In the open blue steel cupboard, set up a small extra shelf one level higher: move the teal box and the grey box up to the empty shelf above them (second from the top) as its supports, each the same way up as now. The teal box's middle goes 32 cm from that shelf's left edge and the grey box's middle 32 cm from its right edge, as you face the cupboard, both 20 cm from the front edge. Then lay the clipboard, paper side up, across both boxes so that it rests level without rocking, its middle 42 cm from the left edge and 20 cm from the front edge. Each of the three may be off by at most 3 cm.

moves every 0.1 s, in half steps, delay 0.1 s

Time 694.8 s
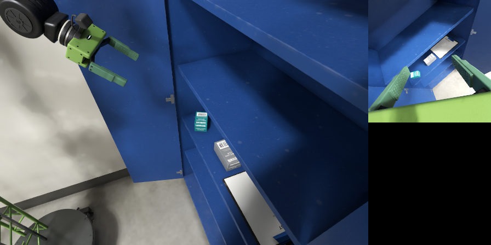C545 R462569377579561497486513402104e383419366

hold
R500504500
R500510500e500510500
R500518500e498518500
R500526500e496528499
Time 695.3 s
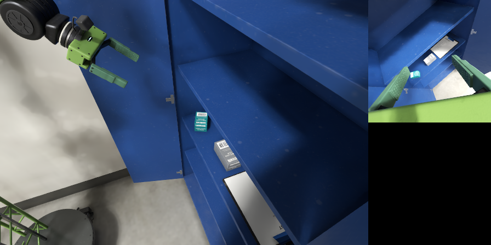C545 R462571377579561497486513402104e384420366

R500534500e498536500
R500544500e504542501
R500552500e512548504
R500550500e508546503
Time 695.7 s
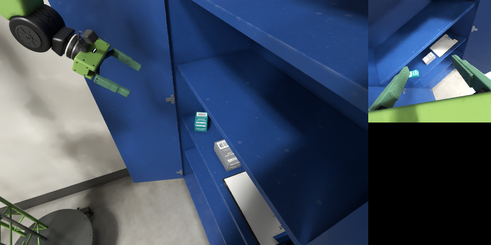C545 R462579377579561497486513402104e384428366

R500544500e502544502
R498540500e500540500
R500540500e500540500
R502538500e498540500
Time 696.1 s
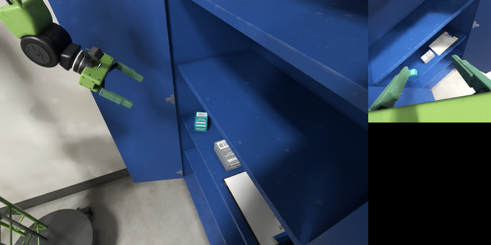C545 R462589377579561497486513402104e385438367

R500538500e498540500
R498538500e498540500
R500542500e502542500
R500540500e500540500
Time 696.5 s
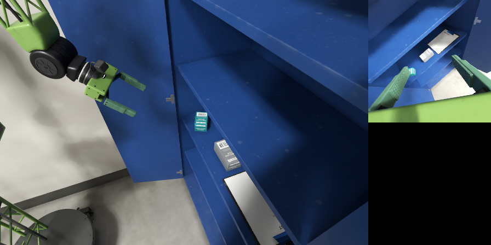C545 R462598377579561497486513402104e385446367

R500538500e498540500
R500540500e500540500
R500540500e500540500
R500542500e500542500
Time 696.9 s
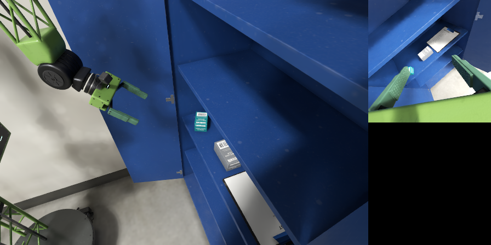C545 R462607377579561497486513402104e385455367

R500542500e500542500
R500542500e500542500
R500540500e498540500
R500538500e498540500
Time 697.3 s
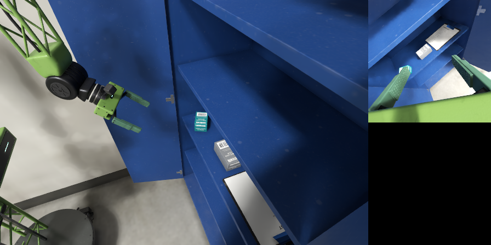C545 R462616377579561497486513402104e385464367

R500540500e500540500
R500540500e500540500
R500540500e500540500
R500540500e500540500
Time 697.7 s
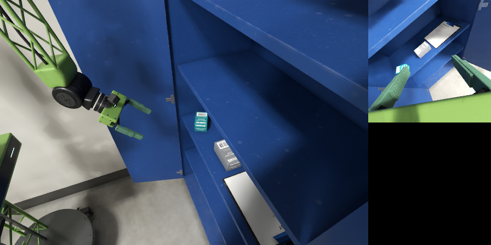C545 R462625377579561497486513402104e385473367

R500538500e498540500
R500532500e492536497
R500524500e487528494
R500516500e492518497
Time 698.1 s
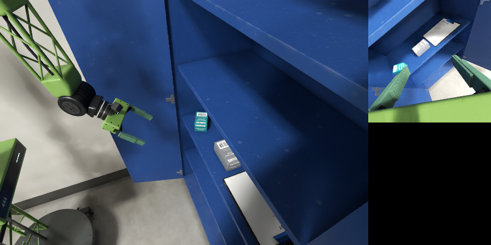C545 R462632377579561497486513402104e384481367

R500508500e498508500
hold
hold
hold
R500504500
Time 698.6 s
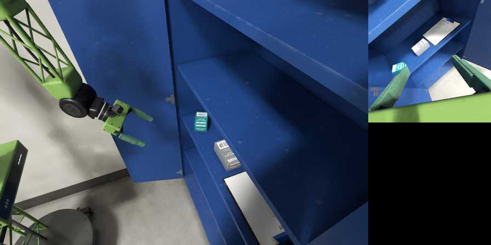C545 R462634377579561497486513402104e383484366

R500510500e502508500
R500518500e500518500
R500526500e498528500
R500534500e498536500
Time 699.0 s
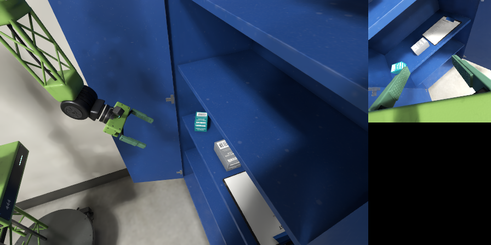C545 R462637377579561497486513402104e383486366

R500544500e502542500
R500550500e508548503
R500552500e510548504
R500548500e506546503
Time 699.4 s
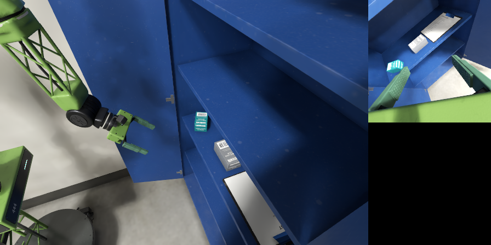C545 R462647377579561497486513402104e384495366

R500542500e500542500
R500540500e498540500
R500542500e500542500
R500544500e502542500
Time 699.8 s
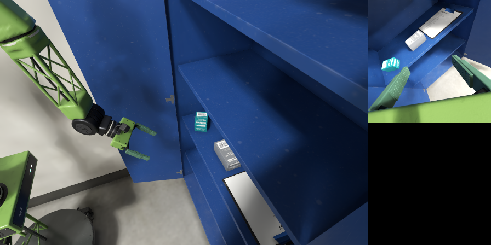C545 R462656377579561497486513402104e385505367

R500540500e498540500
R500540500e500540500
R498540500e500540500
R500540500e498540500
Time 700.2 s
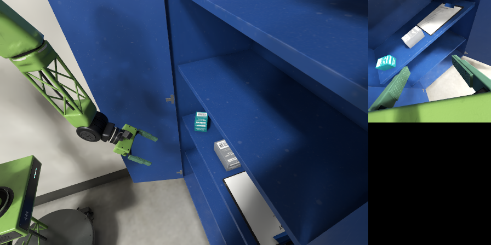C545 R462665377579561497486513402104e385514367

R500540500e498540500
R500542500e502542500
R500542500e500540500
R500540500e498540500
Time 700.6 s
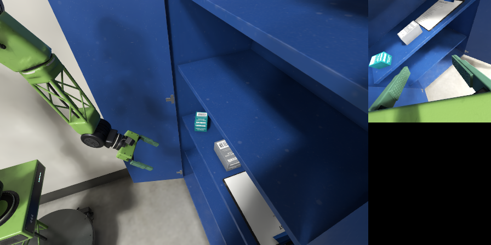C545 R462674377579561497486513402104e385523367

R500540500e498540500
R500540500e500540500
R500542500e502542500
R500542500e502542500
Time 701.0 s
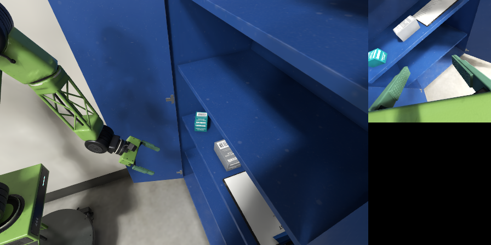C545 R462683377579561497486513402104e385532367

R500540500e500540500
R500538500e498538500
R500540500e498540500
R500538500e496538497
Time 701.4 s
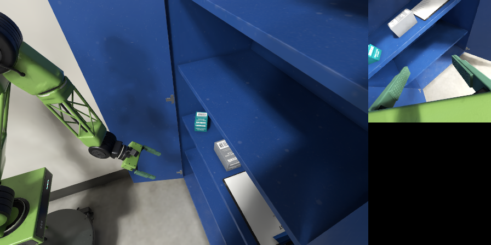C545 R462692377579561497486513402104e385541367

R500530500e490534496
R500522500e488526496
R500514500e494516497
hold
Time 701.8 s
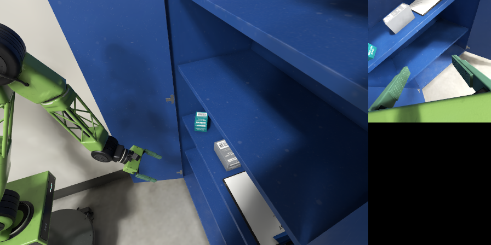C545 R462698377579561497486513402104e383548366

hold
R510496514495494505500
R524490528488488510500
R538482543484480514500
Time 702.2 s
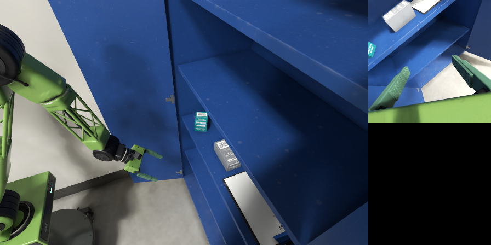C545 R464698379578563498489510401104e382548366

R548480554481474517500
R553476561483468519500
R555478563487464520500
R553480561491462521500
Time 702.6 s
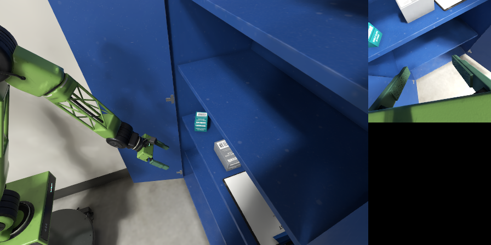C545 R474693391569573504510496401104e379546366

R551484561493462519500
R547486560495462515500
R544490556498462512500
R532492540500470510500
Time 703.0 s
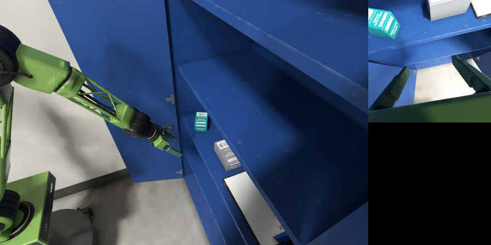C545 R485690404555581518538494408104e382548365

R522494526501480506500
R517492523504484503500
R515494521504486501500
R515496519502486502500
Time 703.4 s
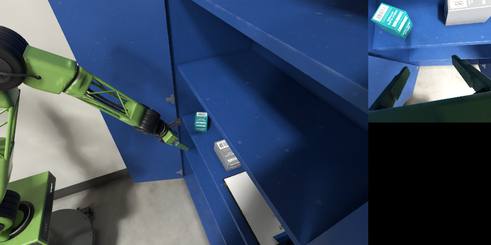C545 R490689410548583527552497415104e386550365

R515496521502486502500
R524498530506476503500
R533494544508464503500
R540496551510458502500
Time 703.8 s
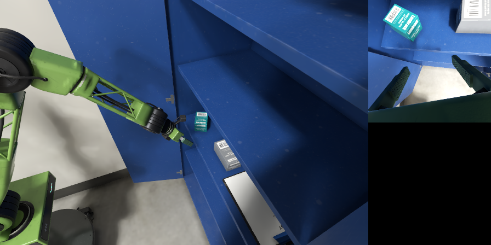C545 R494688416542583536565500424104e390552365

R538494553512458500500
R538496551514458498500
R536496550517458495500
R537498546518460491500
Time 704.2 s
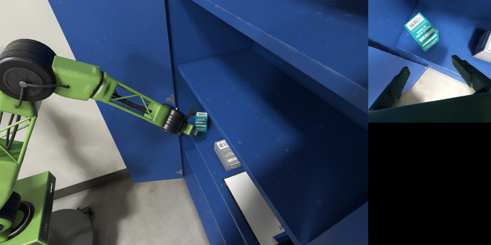C545 R502687427527579554586505449104e401560365

R535500546520462491500
R531498544520464489500
R530500539520468489500
R523498532516474490500
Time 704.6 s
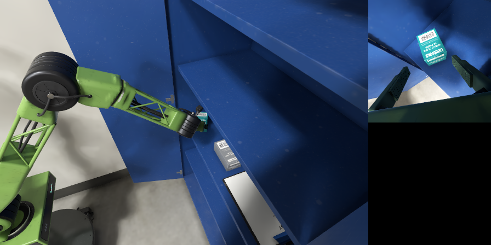C545 R509686437515569570597503476104e412569366

R519500521511482492500
R508498511509490493500
hold
R500500500
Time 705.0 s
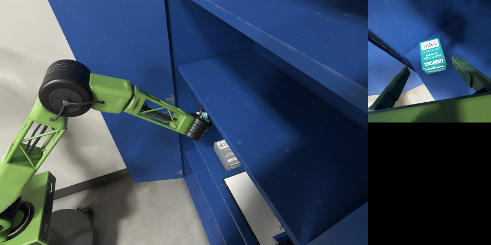C545 R513686441510563577599500487104e419575366

hold
hold
R504510513
R508524528
R511538542500500502500
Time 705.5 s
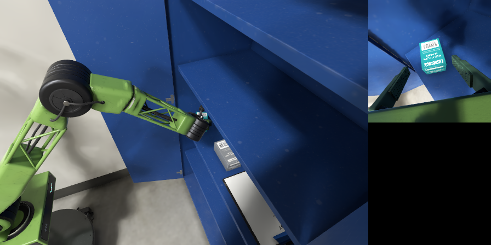C545 R513687442510563577599499487104e419576367

R514540549
R512544553500502500500
R510542550
R507534542
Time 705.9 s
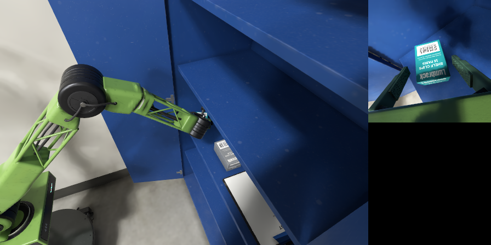C545 R516696452510563577599500487104e424583374

R505528533
R503514519
hold
hold
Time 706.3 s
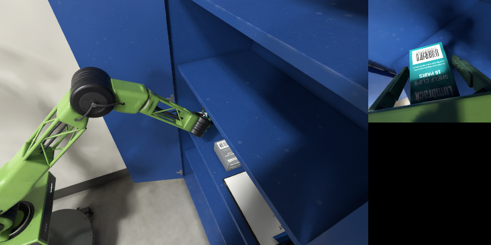C545 R517702460510563577599500486104e426588379

R500500500500500500460
R500500500500500500460
R500500500500500500460
R500500500500500500460
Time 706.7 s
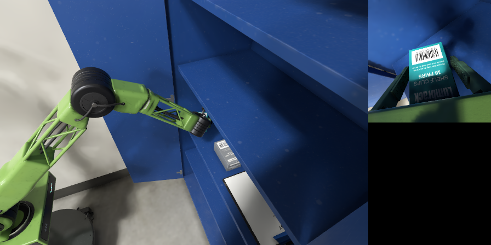C545 R517702460510563577599500486089e427588379

R500500500500500500471
hold
R498498498
R493484495
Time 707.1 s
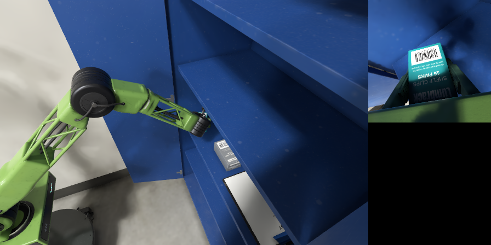C545 R517702460510563577599500486068e427588379

R486466488500502500500
R464460470500506500500
R441468452500512500500
R425472439500516500500
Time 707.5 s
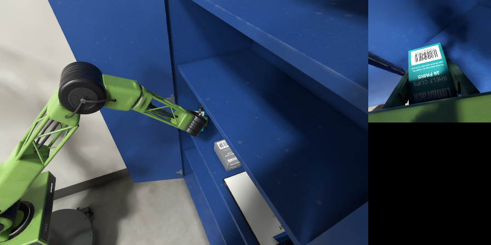C545 R511695455513563577599500483068e422582376

R421472435498516502500
R426462433498516502500
R432452434500516502500
R441436438500518500500
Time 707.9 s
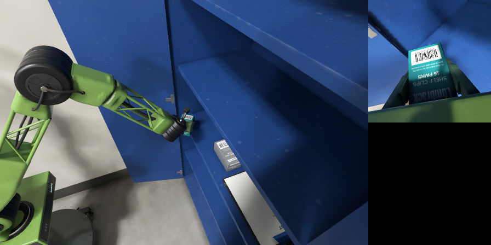C545 R495688440523563574595500470068e407566369

R455424440498520500500
R470410447498520500500
R485404453500520502500
R496398459500518500500
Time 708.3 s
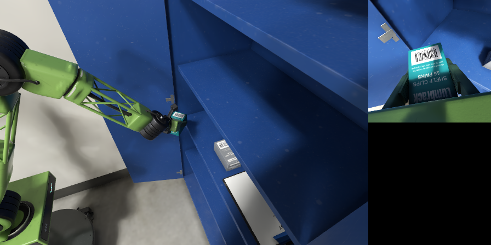C545 R486671428534563570590500456068e389551360

R504394464500518500500
R508394465500518500500
R508396465500518500500
R510394465500518500500
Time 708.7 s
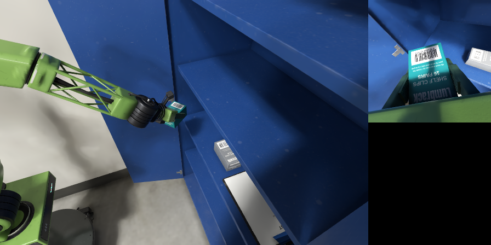C545 R487648420543563564583500444068e372540353

R509394467500518500500
R516396466500518500500
R522398467500518500500
R541404472500520500500
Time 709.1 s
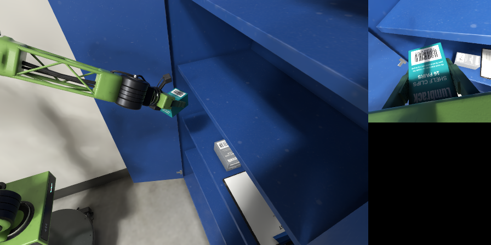C545 R490625412551563558575501433068e359534347

R562414478500520498500
R585438487500518498500
R600458496500514498500
R609480505500512500500
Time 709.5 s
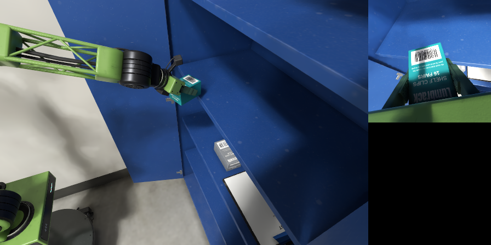C545 R505608408559563550565500424068e359534347

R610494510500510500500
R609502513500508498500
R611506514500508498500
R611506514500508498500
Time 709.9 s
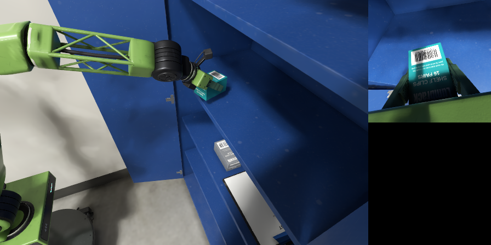C545 R529607410562564546560500420068e377543351

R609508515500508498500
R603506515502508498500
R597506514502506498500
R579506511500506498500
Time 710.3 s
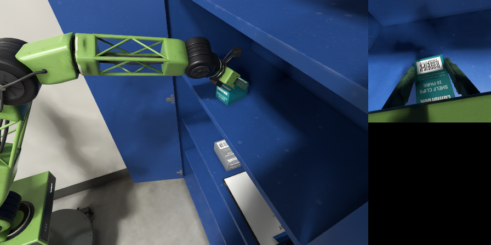C545 R552608413564564542555500416068e397555356

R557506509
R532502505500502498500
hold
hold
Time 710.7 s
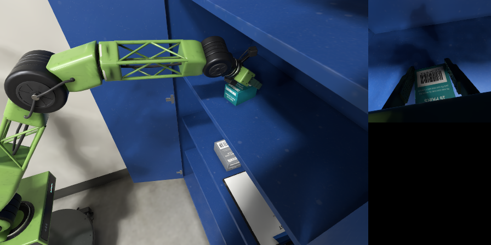C545 R563609414566563541553500415068e409565359

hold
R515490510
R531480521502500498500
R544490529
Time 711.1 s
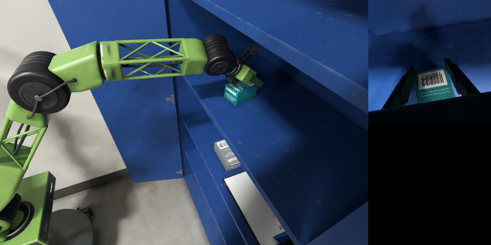C545 R565607416566563541553500415068e410566360

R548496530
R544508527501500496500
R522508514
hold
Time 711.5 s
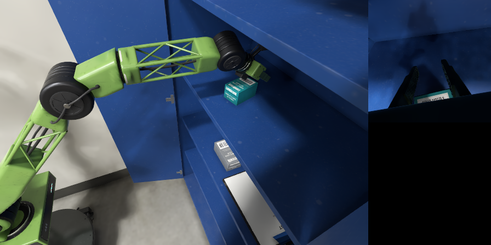C545 R574608422567562541553500415054e420576364

hold
hold
R491488494500500500540
R478476486500498502540
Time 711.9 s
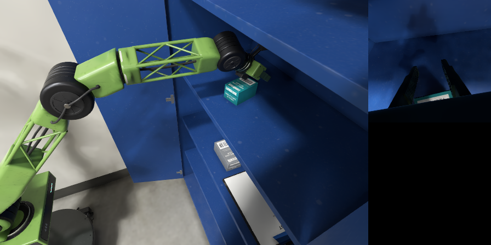C545 R574607422567561541553500415054e420576364

R465474478497498504540
R456484473497498504536
R443490466497496504500
R432498459497496504500
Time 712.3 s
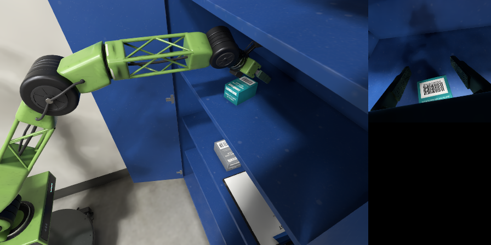C545 R565603417565563542554500416103e414569361

R431506461497496506500
R437508464497496506500
R452514470
R463512476499498504500
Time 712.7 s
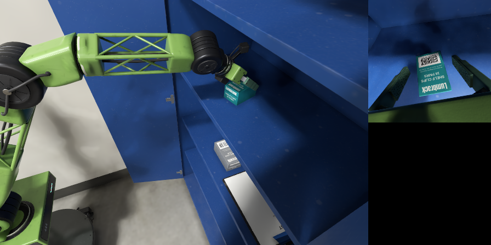C545 R551604408562566542557500418104e401557355

R480508487
hold
hold
hold
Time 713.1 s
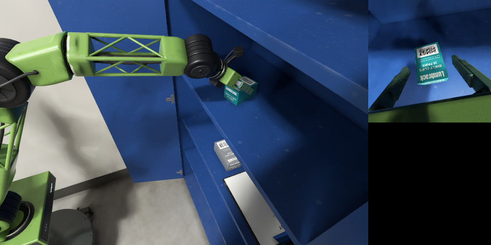C545 R548605406561567543557500418104e396554353

R507512507
R516526515
R523536518
R524536516498500500500
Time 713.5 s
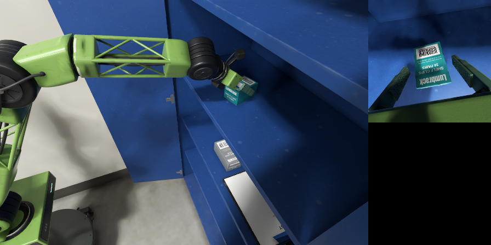C545 R550609408561567543557500418104e398556354

R520532513
R516524513
R509512508
hold
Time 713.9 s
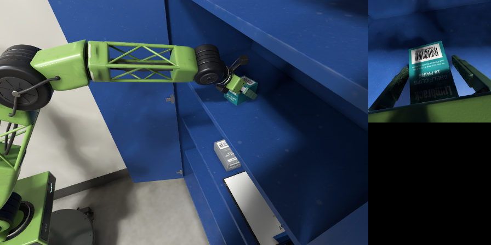C545 R554615411561567542557500418104e403560356

hold
R500500500500500500460
R500500500500500500460
R500500500500500500460
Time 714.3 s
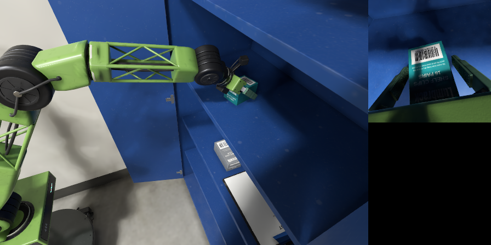C545 R554615411561567542557500418099e404560356

R500500500500500500461
R500500500
hold
R500496500
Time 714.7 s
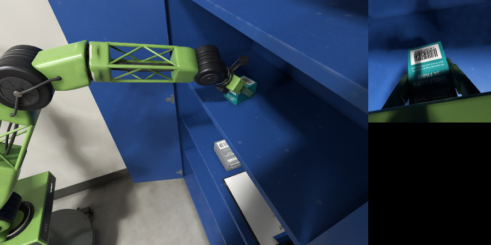C545 R554615411561567542557500418069e404560356

R502484500
R508470503
R524472512
R540482519
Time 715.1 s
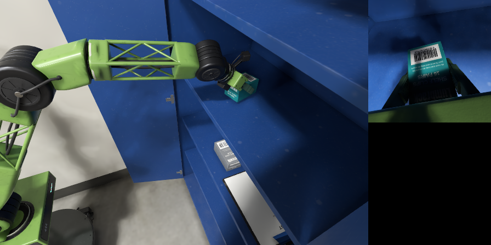C545 R555611411561567542557500418068e404560357

R542496519
R528496513
R515498508
hold
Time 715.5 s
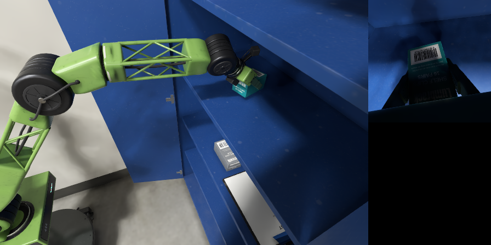C545 R563610415561567542557500418068e412567359

R500498500
hold
R502502500
R509506506
R517514511
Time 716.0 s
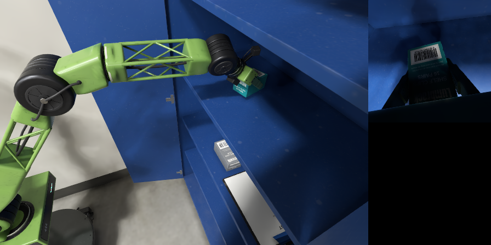C545 R563610415561567542557500418068e413568360

R518520511
R515520508
R509516506
R505516505500500500536
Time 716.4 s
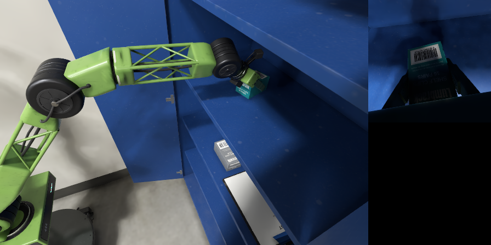C545 R567614417561567542557500418068e416572361

hold
R500502500
hold
hold
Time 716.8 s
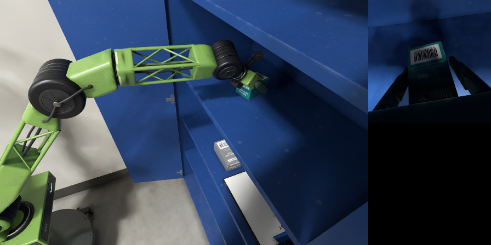C545 R567616418561567542557500418097e417572362

hold
R496500497
R482496487
R462488474
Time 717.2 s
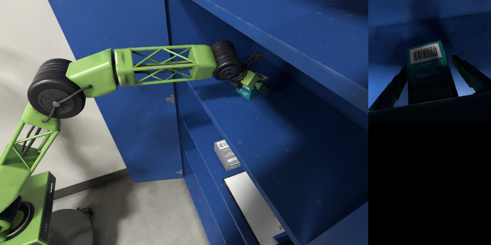C545 R567616417561567542557500418104e417572361

R440478458
R423478449
R411478447
R405484450
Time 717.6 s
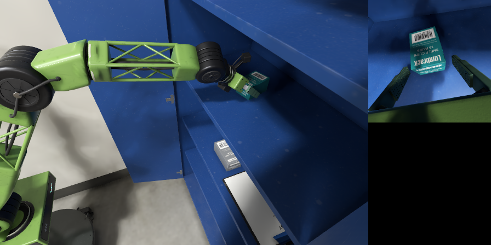C545 R553612408561567542557500418104e404560356

R400490456
R397494461
R397494463500500502500
R397496463
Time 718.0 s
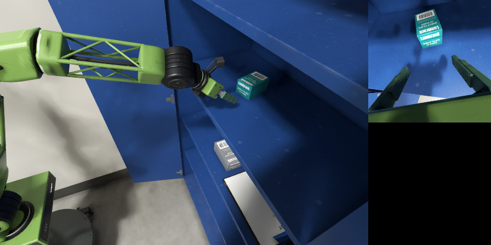C545 R530610398561567542557500418104e383546349

R402496466
R410498469
R431498475
R452498482
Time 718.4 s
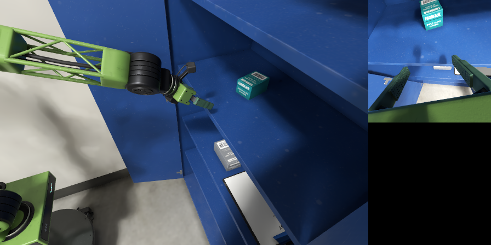C545 R510609391561567542557500418104e364536343

R475502490
hold
hold
hold
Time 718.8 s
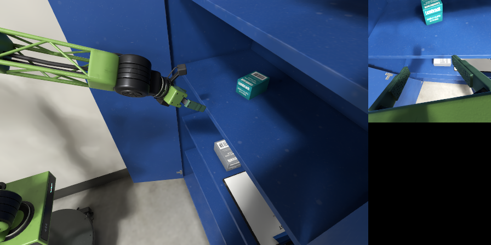C545 R505609389561567542557500418104e358533342

hold
B500494500
B500484500
B500472500
B500461501
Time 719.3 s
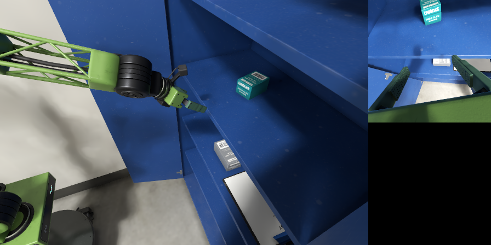C545 R506609387561567542557500418104e359533339

B500453501
B500446501
B500442500
B500440500
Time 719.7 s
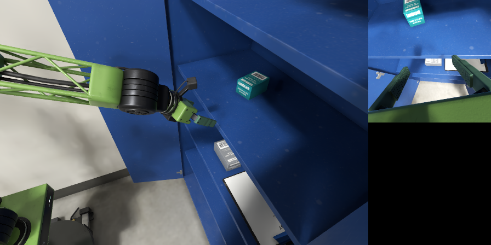C545 R513609369561567542557500418104e365533321

B500440501
B500442501
B500447501
B499454501
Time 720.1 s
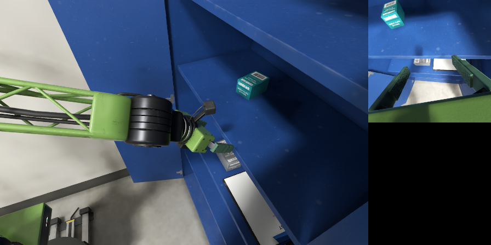C545 R522609344561567542557500418104e374533296

B499463500
B500473500
B500484500
hold
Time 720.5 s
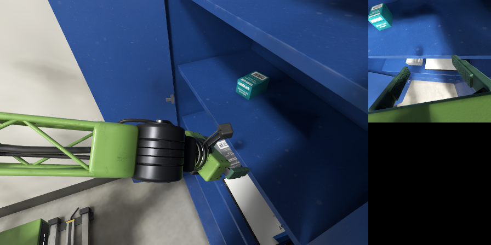C545 R527609328561567543558500418104e380533280

hold
R497522508499494504500 B500500500
R492546513498486510500
R490574521498478514500
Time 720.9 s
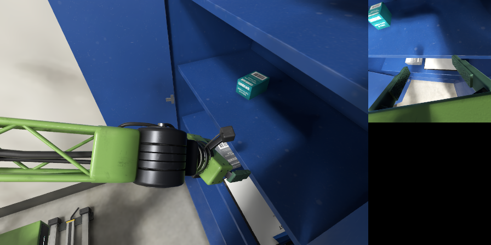C545 R527610328559568544559500419104e381534279

R483590528497474516500
R483602532499470518500
R480604533501468518500
R480608533505468519500
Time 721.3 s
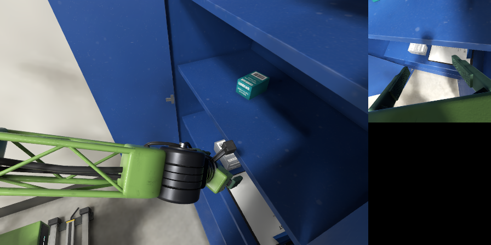C545 R524629333542575552573507432104e392538280

R480606533507468517500
R483604532512468516500
R482602534514468514500
R488600535516468513500
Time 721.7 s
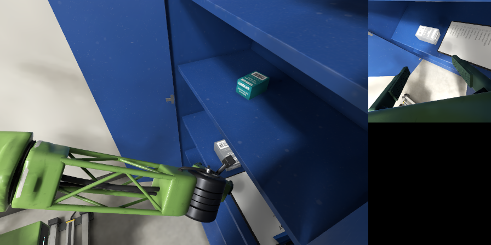C545 R520652340518575563585520452104e409547283

R494594537519468509500
R508586540523470506500
R517576541526472502500
R531570546525474496500
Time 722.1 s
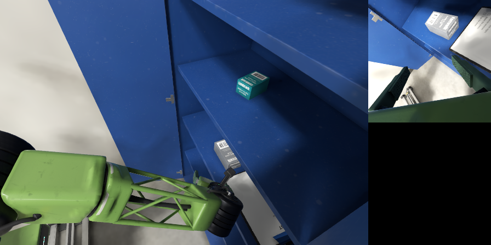C545 R519672349497566575592531477104e430561286

R542562550526476492500
R554552552528478488500
R564542551529480485500
R573530551527482482500
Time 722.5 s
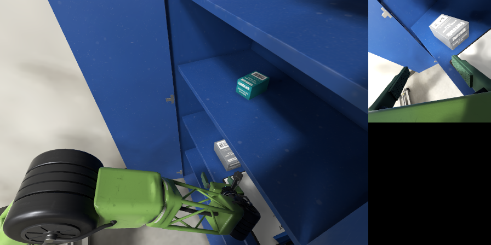C545 R528686359484551584596528501104e449580290

R575522549526484480500
R571516546524488478500
R564510541522490477500
R552506531517492483500
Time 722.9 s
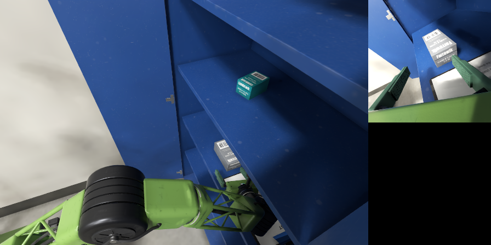C545 R543692370479538590598512517104e464600295

R535506520512496488500
R516500511507498493500
R505498505
hold
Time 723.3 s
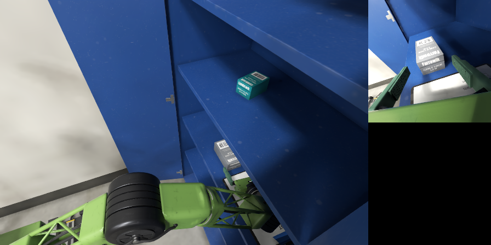C545 R551693375478531593597500523104e470610297

hold
R497506520
R491510541
R486516561
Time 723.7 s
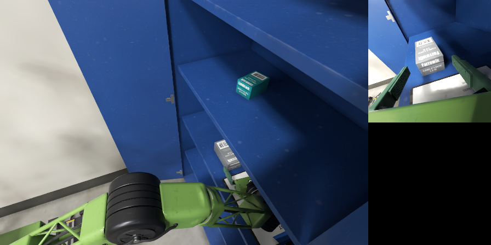C545 R551693376478531593597500523104e470611298

R481516568
R478518571
R479514565
R483512552
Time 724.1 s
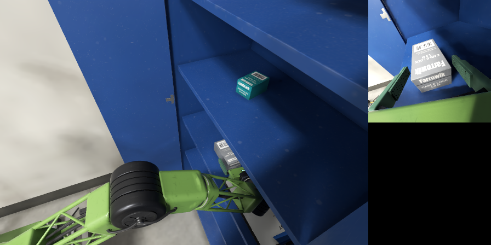C545 R547697391478531593597500523104e469612307

R488508538
R492504521
hold
hold
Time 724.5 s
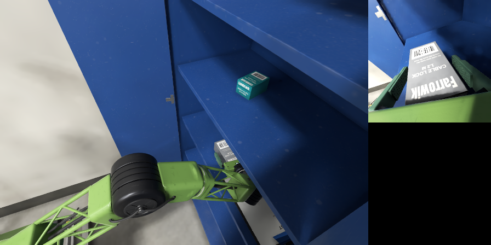C545 R544699400478531593597500523104e467613313

R500500498500500500460
R500500500500500500460
R500500500500500500460
hold
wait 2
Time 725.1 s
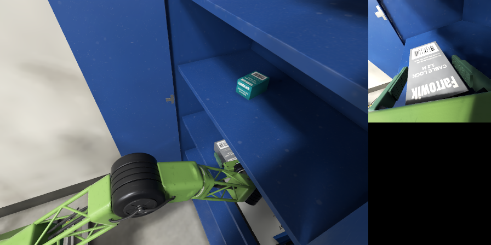C545 R544699399478531593597500523101e467613312

R500500500500500500463
hold
hold
hold
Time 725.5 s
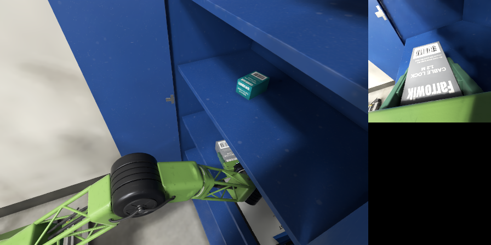C545 R544699399478531593597500523075e467613312

R498498498
R489484492500502500500
R474470486500506500500
R448468471500512500500
R428478458500516500500
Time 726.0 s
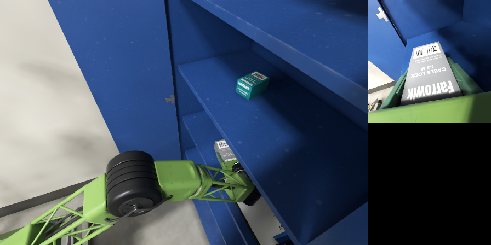C545 R541696398480531593598500520075e465608311

R413482449500516500500
R410484446500516500500
R410480446500518500500
R414472447498520500500
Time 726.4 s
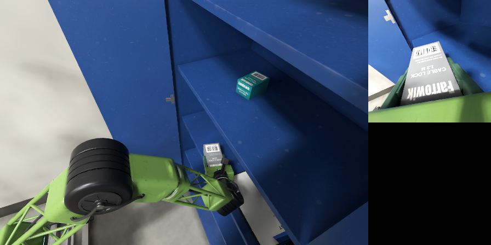C545 R524692387493531595600500507075e453588305

R419458448498522500500
R430442448500524500500
R445424450500526500500
R461410453500528500500
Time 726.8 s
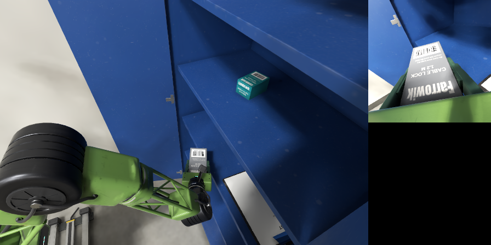C545 R507684376510531594599500489075e436569298

R476400460500528500500
R489394466502526500500
R497392471502526500500
R499390469500526500500
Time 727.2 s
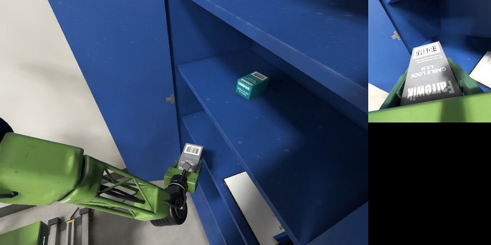C545 R501663367530531590595500469075e414551291

R501388470500524500500
R503388470500524500500
R503390470500526498500
R501390470500528498500
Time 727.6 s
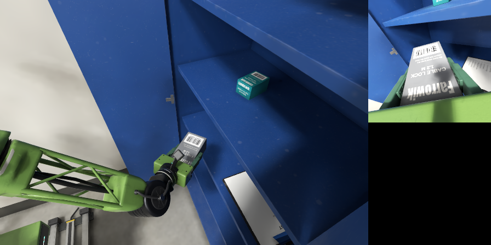C545 R501639360546532583587500451075e392538286

R513392472502530500500
R528392476502530500500
R555404485500528498500
R576420494500526498500
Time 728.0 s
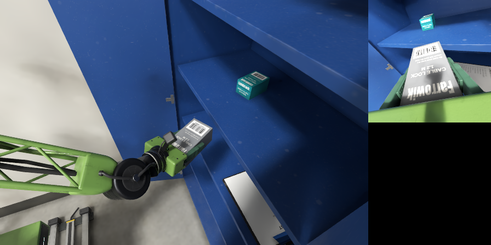C545 R504616354563532571574500433075e372531282

R598450506500522500500
R607472514500518498500
R614492521500514498500
R611500525500512498500
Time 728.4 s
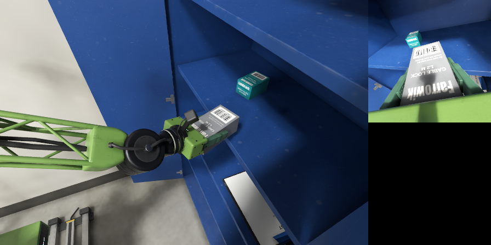C545 R524604354574532559562500422075e378533285

R613504525500510498500
R613506525502510498500
R611506525502512498500
R609506526500512498500
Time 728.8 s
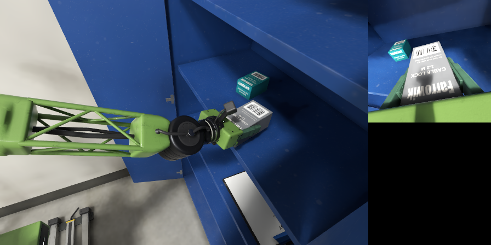C545 R548604359579532553556500417075e396541292

R605504526500510498500
R598504522500508498500
R576504517500506498500
R555502511500506498500
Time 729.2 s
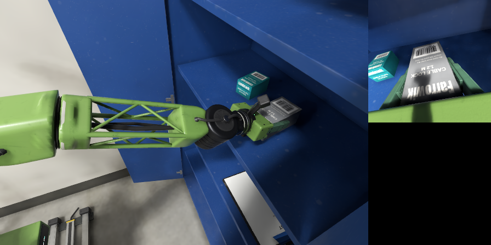C545 R570606364583531546549500413075e413552299

R529496507
R512498504
hold
hold
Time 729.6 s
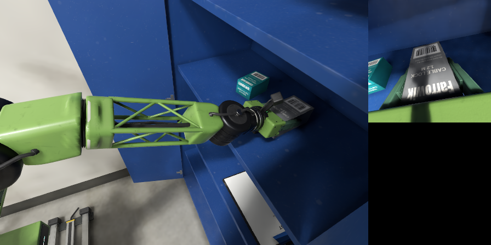C545 R577606366584531544546500411075e419556301

R515506507
R526514512
R528522515
R519518509
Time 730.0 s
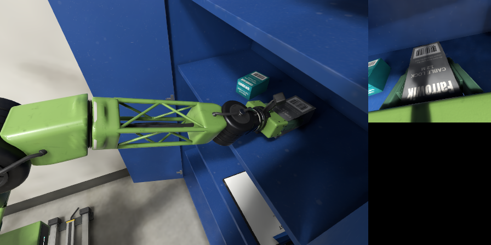C545 R580608367584531544546500411075e422558302

R511514506
R506512503500500500529
hold
hold
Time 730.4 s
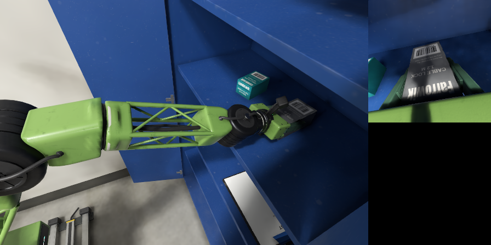C545 R583612369584531544546500411078e425561303

hold
hold
hold
R498500500
R481496491
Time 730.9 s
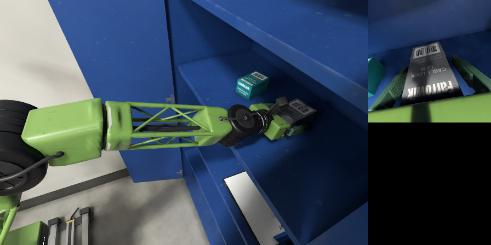C545 R583612369584531544546500411104e425561303

R461490479
R439480467
R425482461
R414480455504500503500
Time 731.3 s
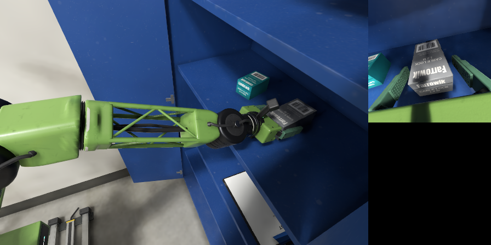C545 R573609364584531544546500411104e418555300

R408484454507502505500
R406490454512504510500
R406496456518506513500
R406508454522508516500
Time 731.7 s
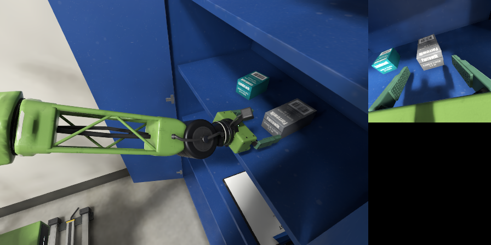C545 R554606353584531545544509411104e401544293

R410520455525508518460
R426538459527510521460
R441552464527512523460
R458564471527512523460
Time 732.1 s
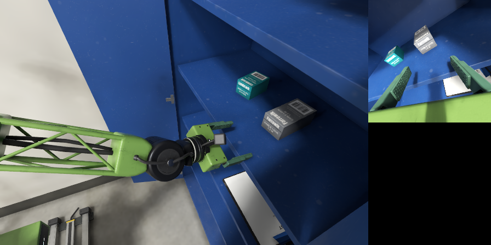C545 R536612344583533545535531412090e386536286

R474572475527512521460
R487582480527512521471
R497590483525514522500
R505598485525514522500
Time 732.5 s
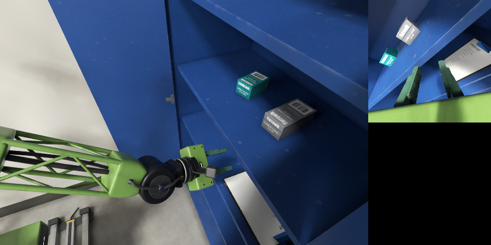C545 R530628338582537544520554418041e387536285

R508602487525516522500
R511602486525516522500
R510602488523516520500
R511606486523518520500
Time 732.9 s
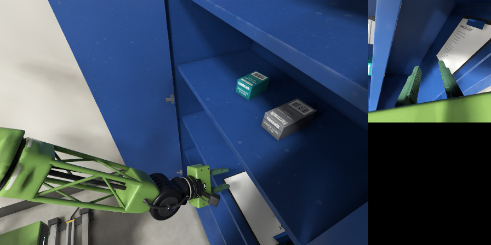C545 R532650335580543542500570429041e399542287

R512606486523518520500
R518602487523520518500
R524598490526520516500
R535590496526520514500
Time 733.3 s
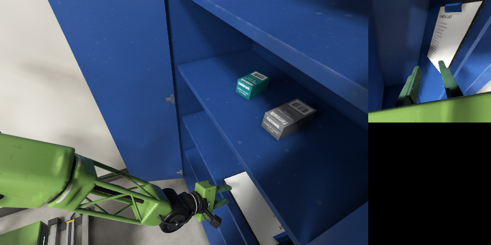C545 R536673332580547539480580444041e414551290

R547582498526522512500
R557572501527522507500
R568562505528522503500
R571548510526520500500
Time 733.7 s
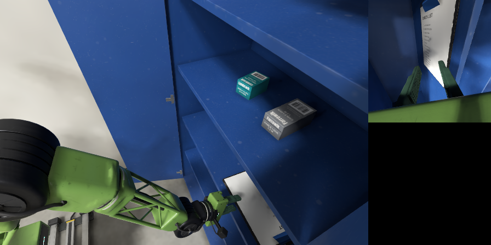C545 R547690332582545536467588466041e431563294

R569534511523516498500
R559522510519512497500
R543514507514510498500
R521504506
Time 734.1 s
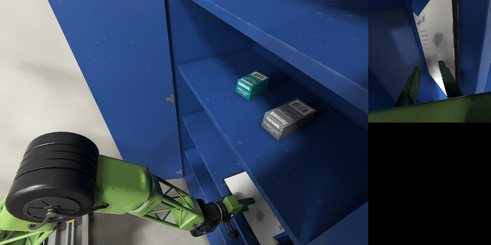C545 R561697334586539533464592485041e443576298

hold
R500498500500500498500
hold
hold
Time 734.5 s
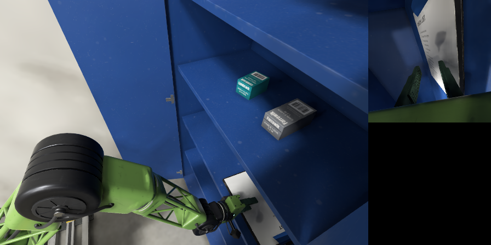C545 R563698335587538532465593487041e445578298

R512498504
R523500508
R517502507
hold
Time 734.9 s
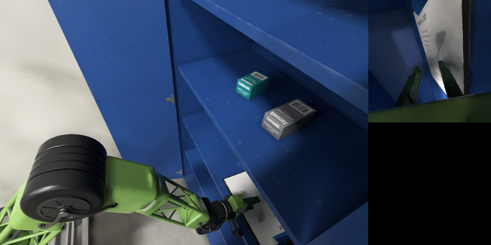C545 R566698336587538532465593487041e446579299

R500498500
hold
R500502500
R500512500
R500522498
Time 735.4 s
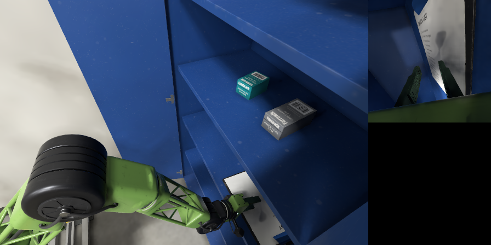C545 R566698336587537532465593487041e446579299

R502522498
R498516500
R490512498
R476508496
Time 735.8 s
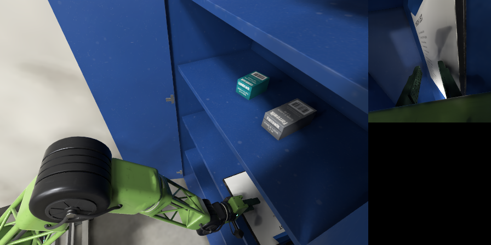C545 R566700336587537533466593487038e448581299

R461508491
R451508490
R443508489
R437508490
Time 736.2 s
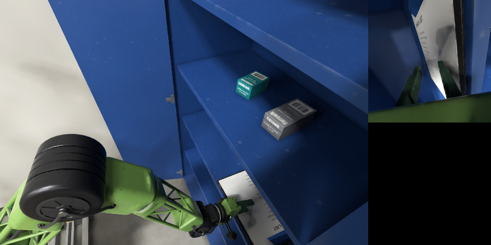C545 R558700334587536532466593487038e445578299

R437506488
R443506489
R455508490
R466506494
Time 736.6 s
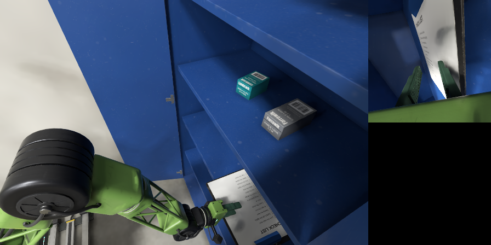C545 R546700332587536532466593487039e441574298

R480506497
hold
hold
hold
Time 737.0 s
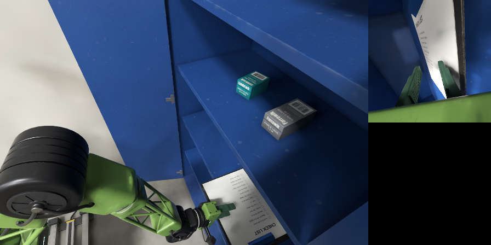C545 R541700331587537532466593487039e439572298

hold
R498492500
R492482497
R473482489501500494500
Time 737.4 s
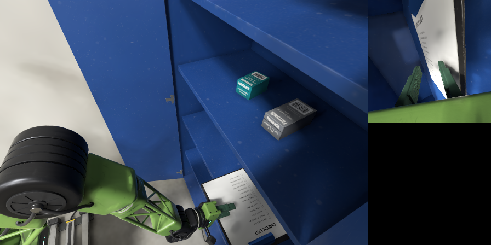C545 R541700331587537532465593487041e439572298

R453492480504498487500
R432500472507498481500
R420506468510498477500
R437524475511496471500
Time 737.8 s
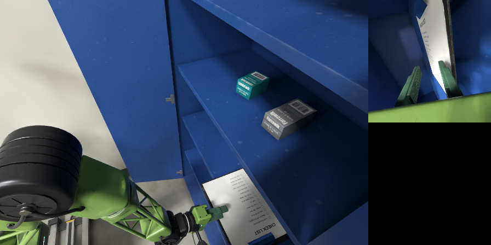C545 R531697327590529534473596490041e438570296

R466540484513498468500
R498546498511500471500
R521538510508500477500
R544524517506500487500
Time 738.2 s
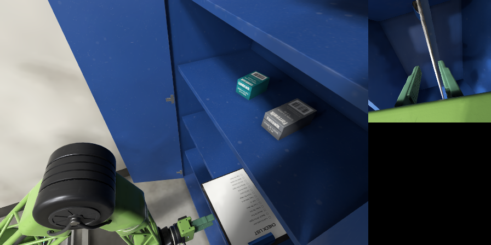C545 R523704323593507537494600497041e452585297

R559510524503500494500
R555498521
R544502517
R523500510
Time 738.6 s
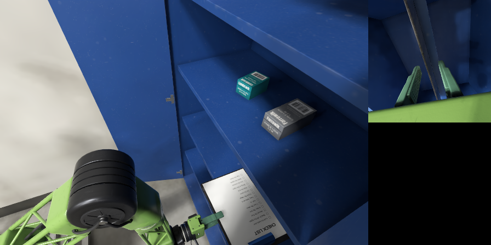C545 R534707328593500537500600500041e458593300

R508500503
hold
R500500500500500500460
hold
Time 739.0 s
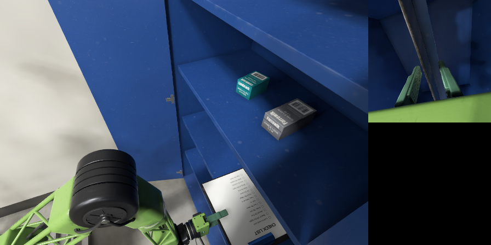C545 R537707329593500537500600500041e458593301

hold
hold
hold
hold
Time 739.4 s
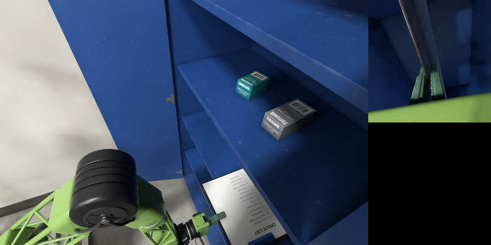C545 R537707329593500537500600500004e458593301

hold
hold
R492482499500500498500
R484460497
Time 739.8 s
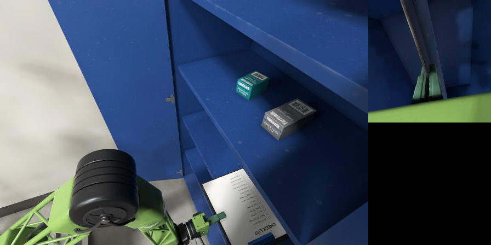C545 R537707329593500537500600500004e458593301

R467434501
R453426504
R442420509
R435420512500500500500
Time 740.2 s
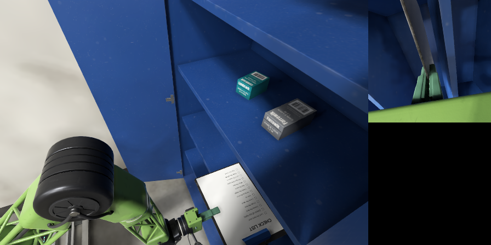C545 R529693329593500537500600500004e449582300

R431418511500500502500
R431418511500500502500
R433420511500500502500
R433420511
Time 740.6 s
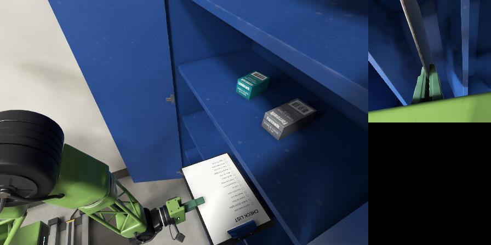C545 R514676332593502536498600499004e430564300

R433418511498500502500
R433420513498500502500
R434418509
R435420512500500502500
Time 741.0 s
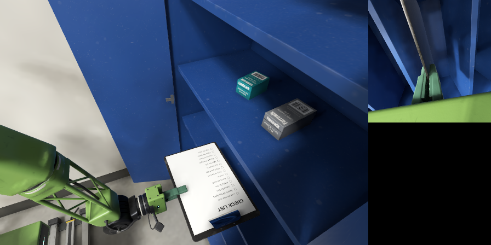C545 R499658334593505536495600498004e406548298

R437416514
R440412520500500500500
R451410524501502494500
R459402530505500485500
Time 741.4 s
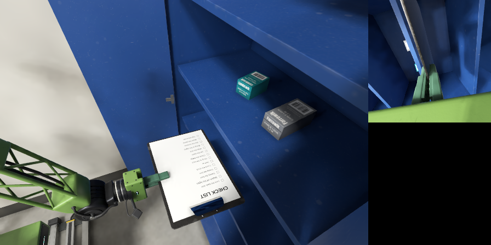C545 R485640338593506535494600498004e380535293

R475400538508500477500
R497402544508500475500
R528416549505500485500
R555430550
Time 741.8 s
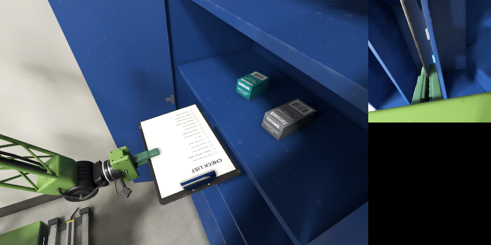C545 R482619346593492535508600503004e365530291

R569442550500500500500
R577450549500500502500
R581454550500500502500
R583456548500500502500
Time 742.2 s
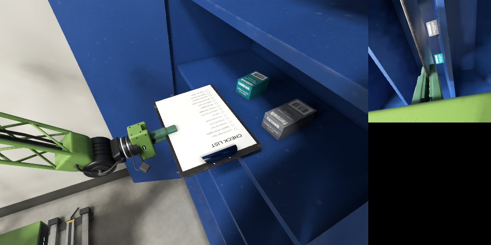C545 R498606357594493534507600502004e366531293

R585464549500500502500
R587470547500500502500
R593482548498500502500
R596490546498500502500
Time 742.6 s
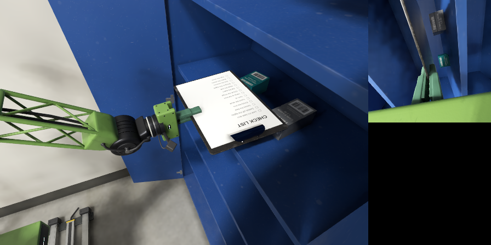C545 R517599368594496534504600502004e374534298

R596498544
R594502542500500502500
R591506539
R582508534500500502500
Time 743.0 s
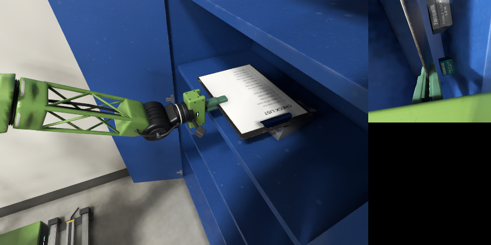C545 R537598378594499535501600501004e389541305

R565508525
R546504518
R525502508
hold
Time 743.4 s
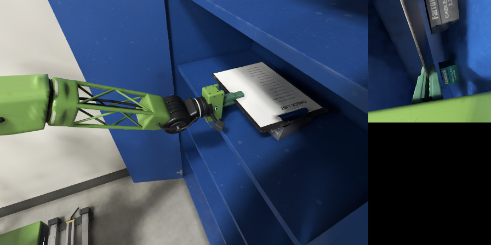C545 R550600384594500535500600500004e399547311

hold
hold
R511506506
R523510510
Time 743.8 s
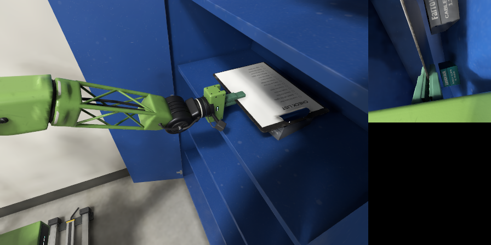C545 R550600384594500535500600500004e400548311

R527518511
R519518507
R512518504
R508514501498502500526
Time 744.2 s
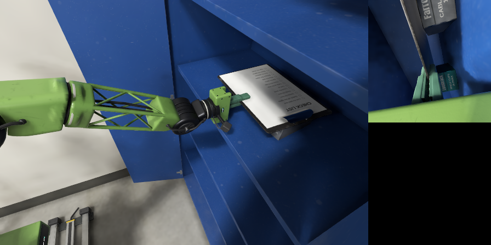C545 R555604386594500535500600500004e405551313

R504508501
R500504502500500500500
hold
hold
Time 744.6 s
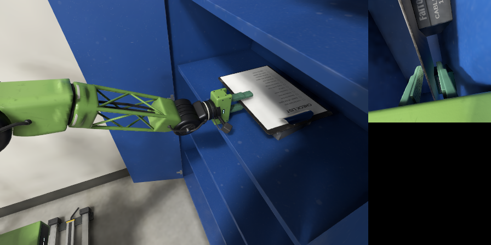C545 R556605386594500534500600500032e406552314

hold
R498500500
R483500493
R462498486
R441496478
R427494474
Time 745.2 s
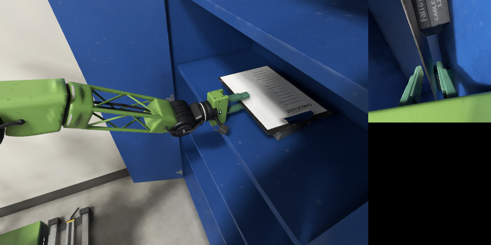C545 R551605384594500534500600500032e403550313

R418490466
R415482460
R418472456
R422466455
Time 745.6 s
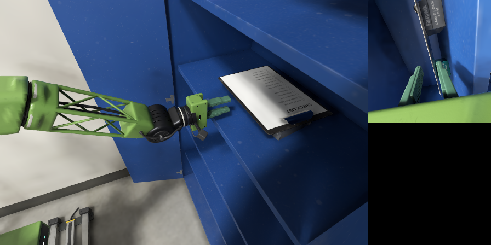C545 R534603377594500534500600500032e390541306

R430468458
R438472461
R452478472
R467482480
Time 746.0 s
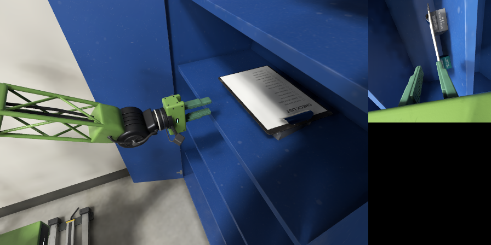C545 R518596368594500534500600500032e375534297

R486492489
hold
hold
hold
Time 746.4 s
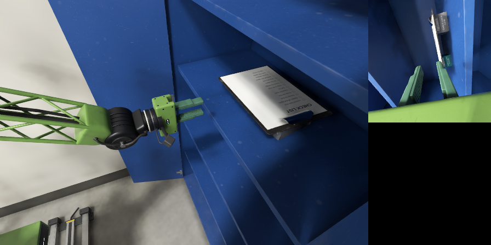C545 R514594365594500534500600500032e370532294

hold
hold
hold
hold
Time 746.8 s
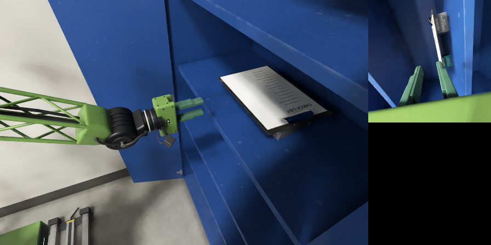C545 R514594365594500534500600500032e370532294

hold
hold
hold
hold
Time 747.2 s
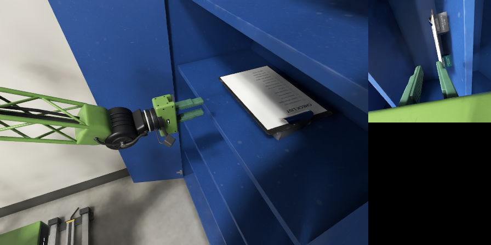C545 R514594365594500534500600500032e370532295

done
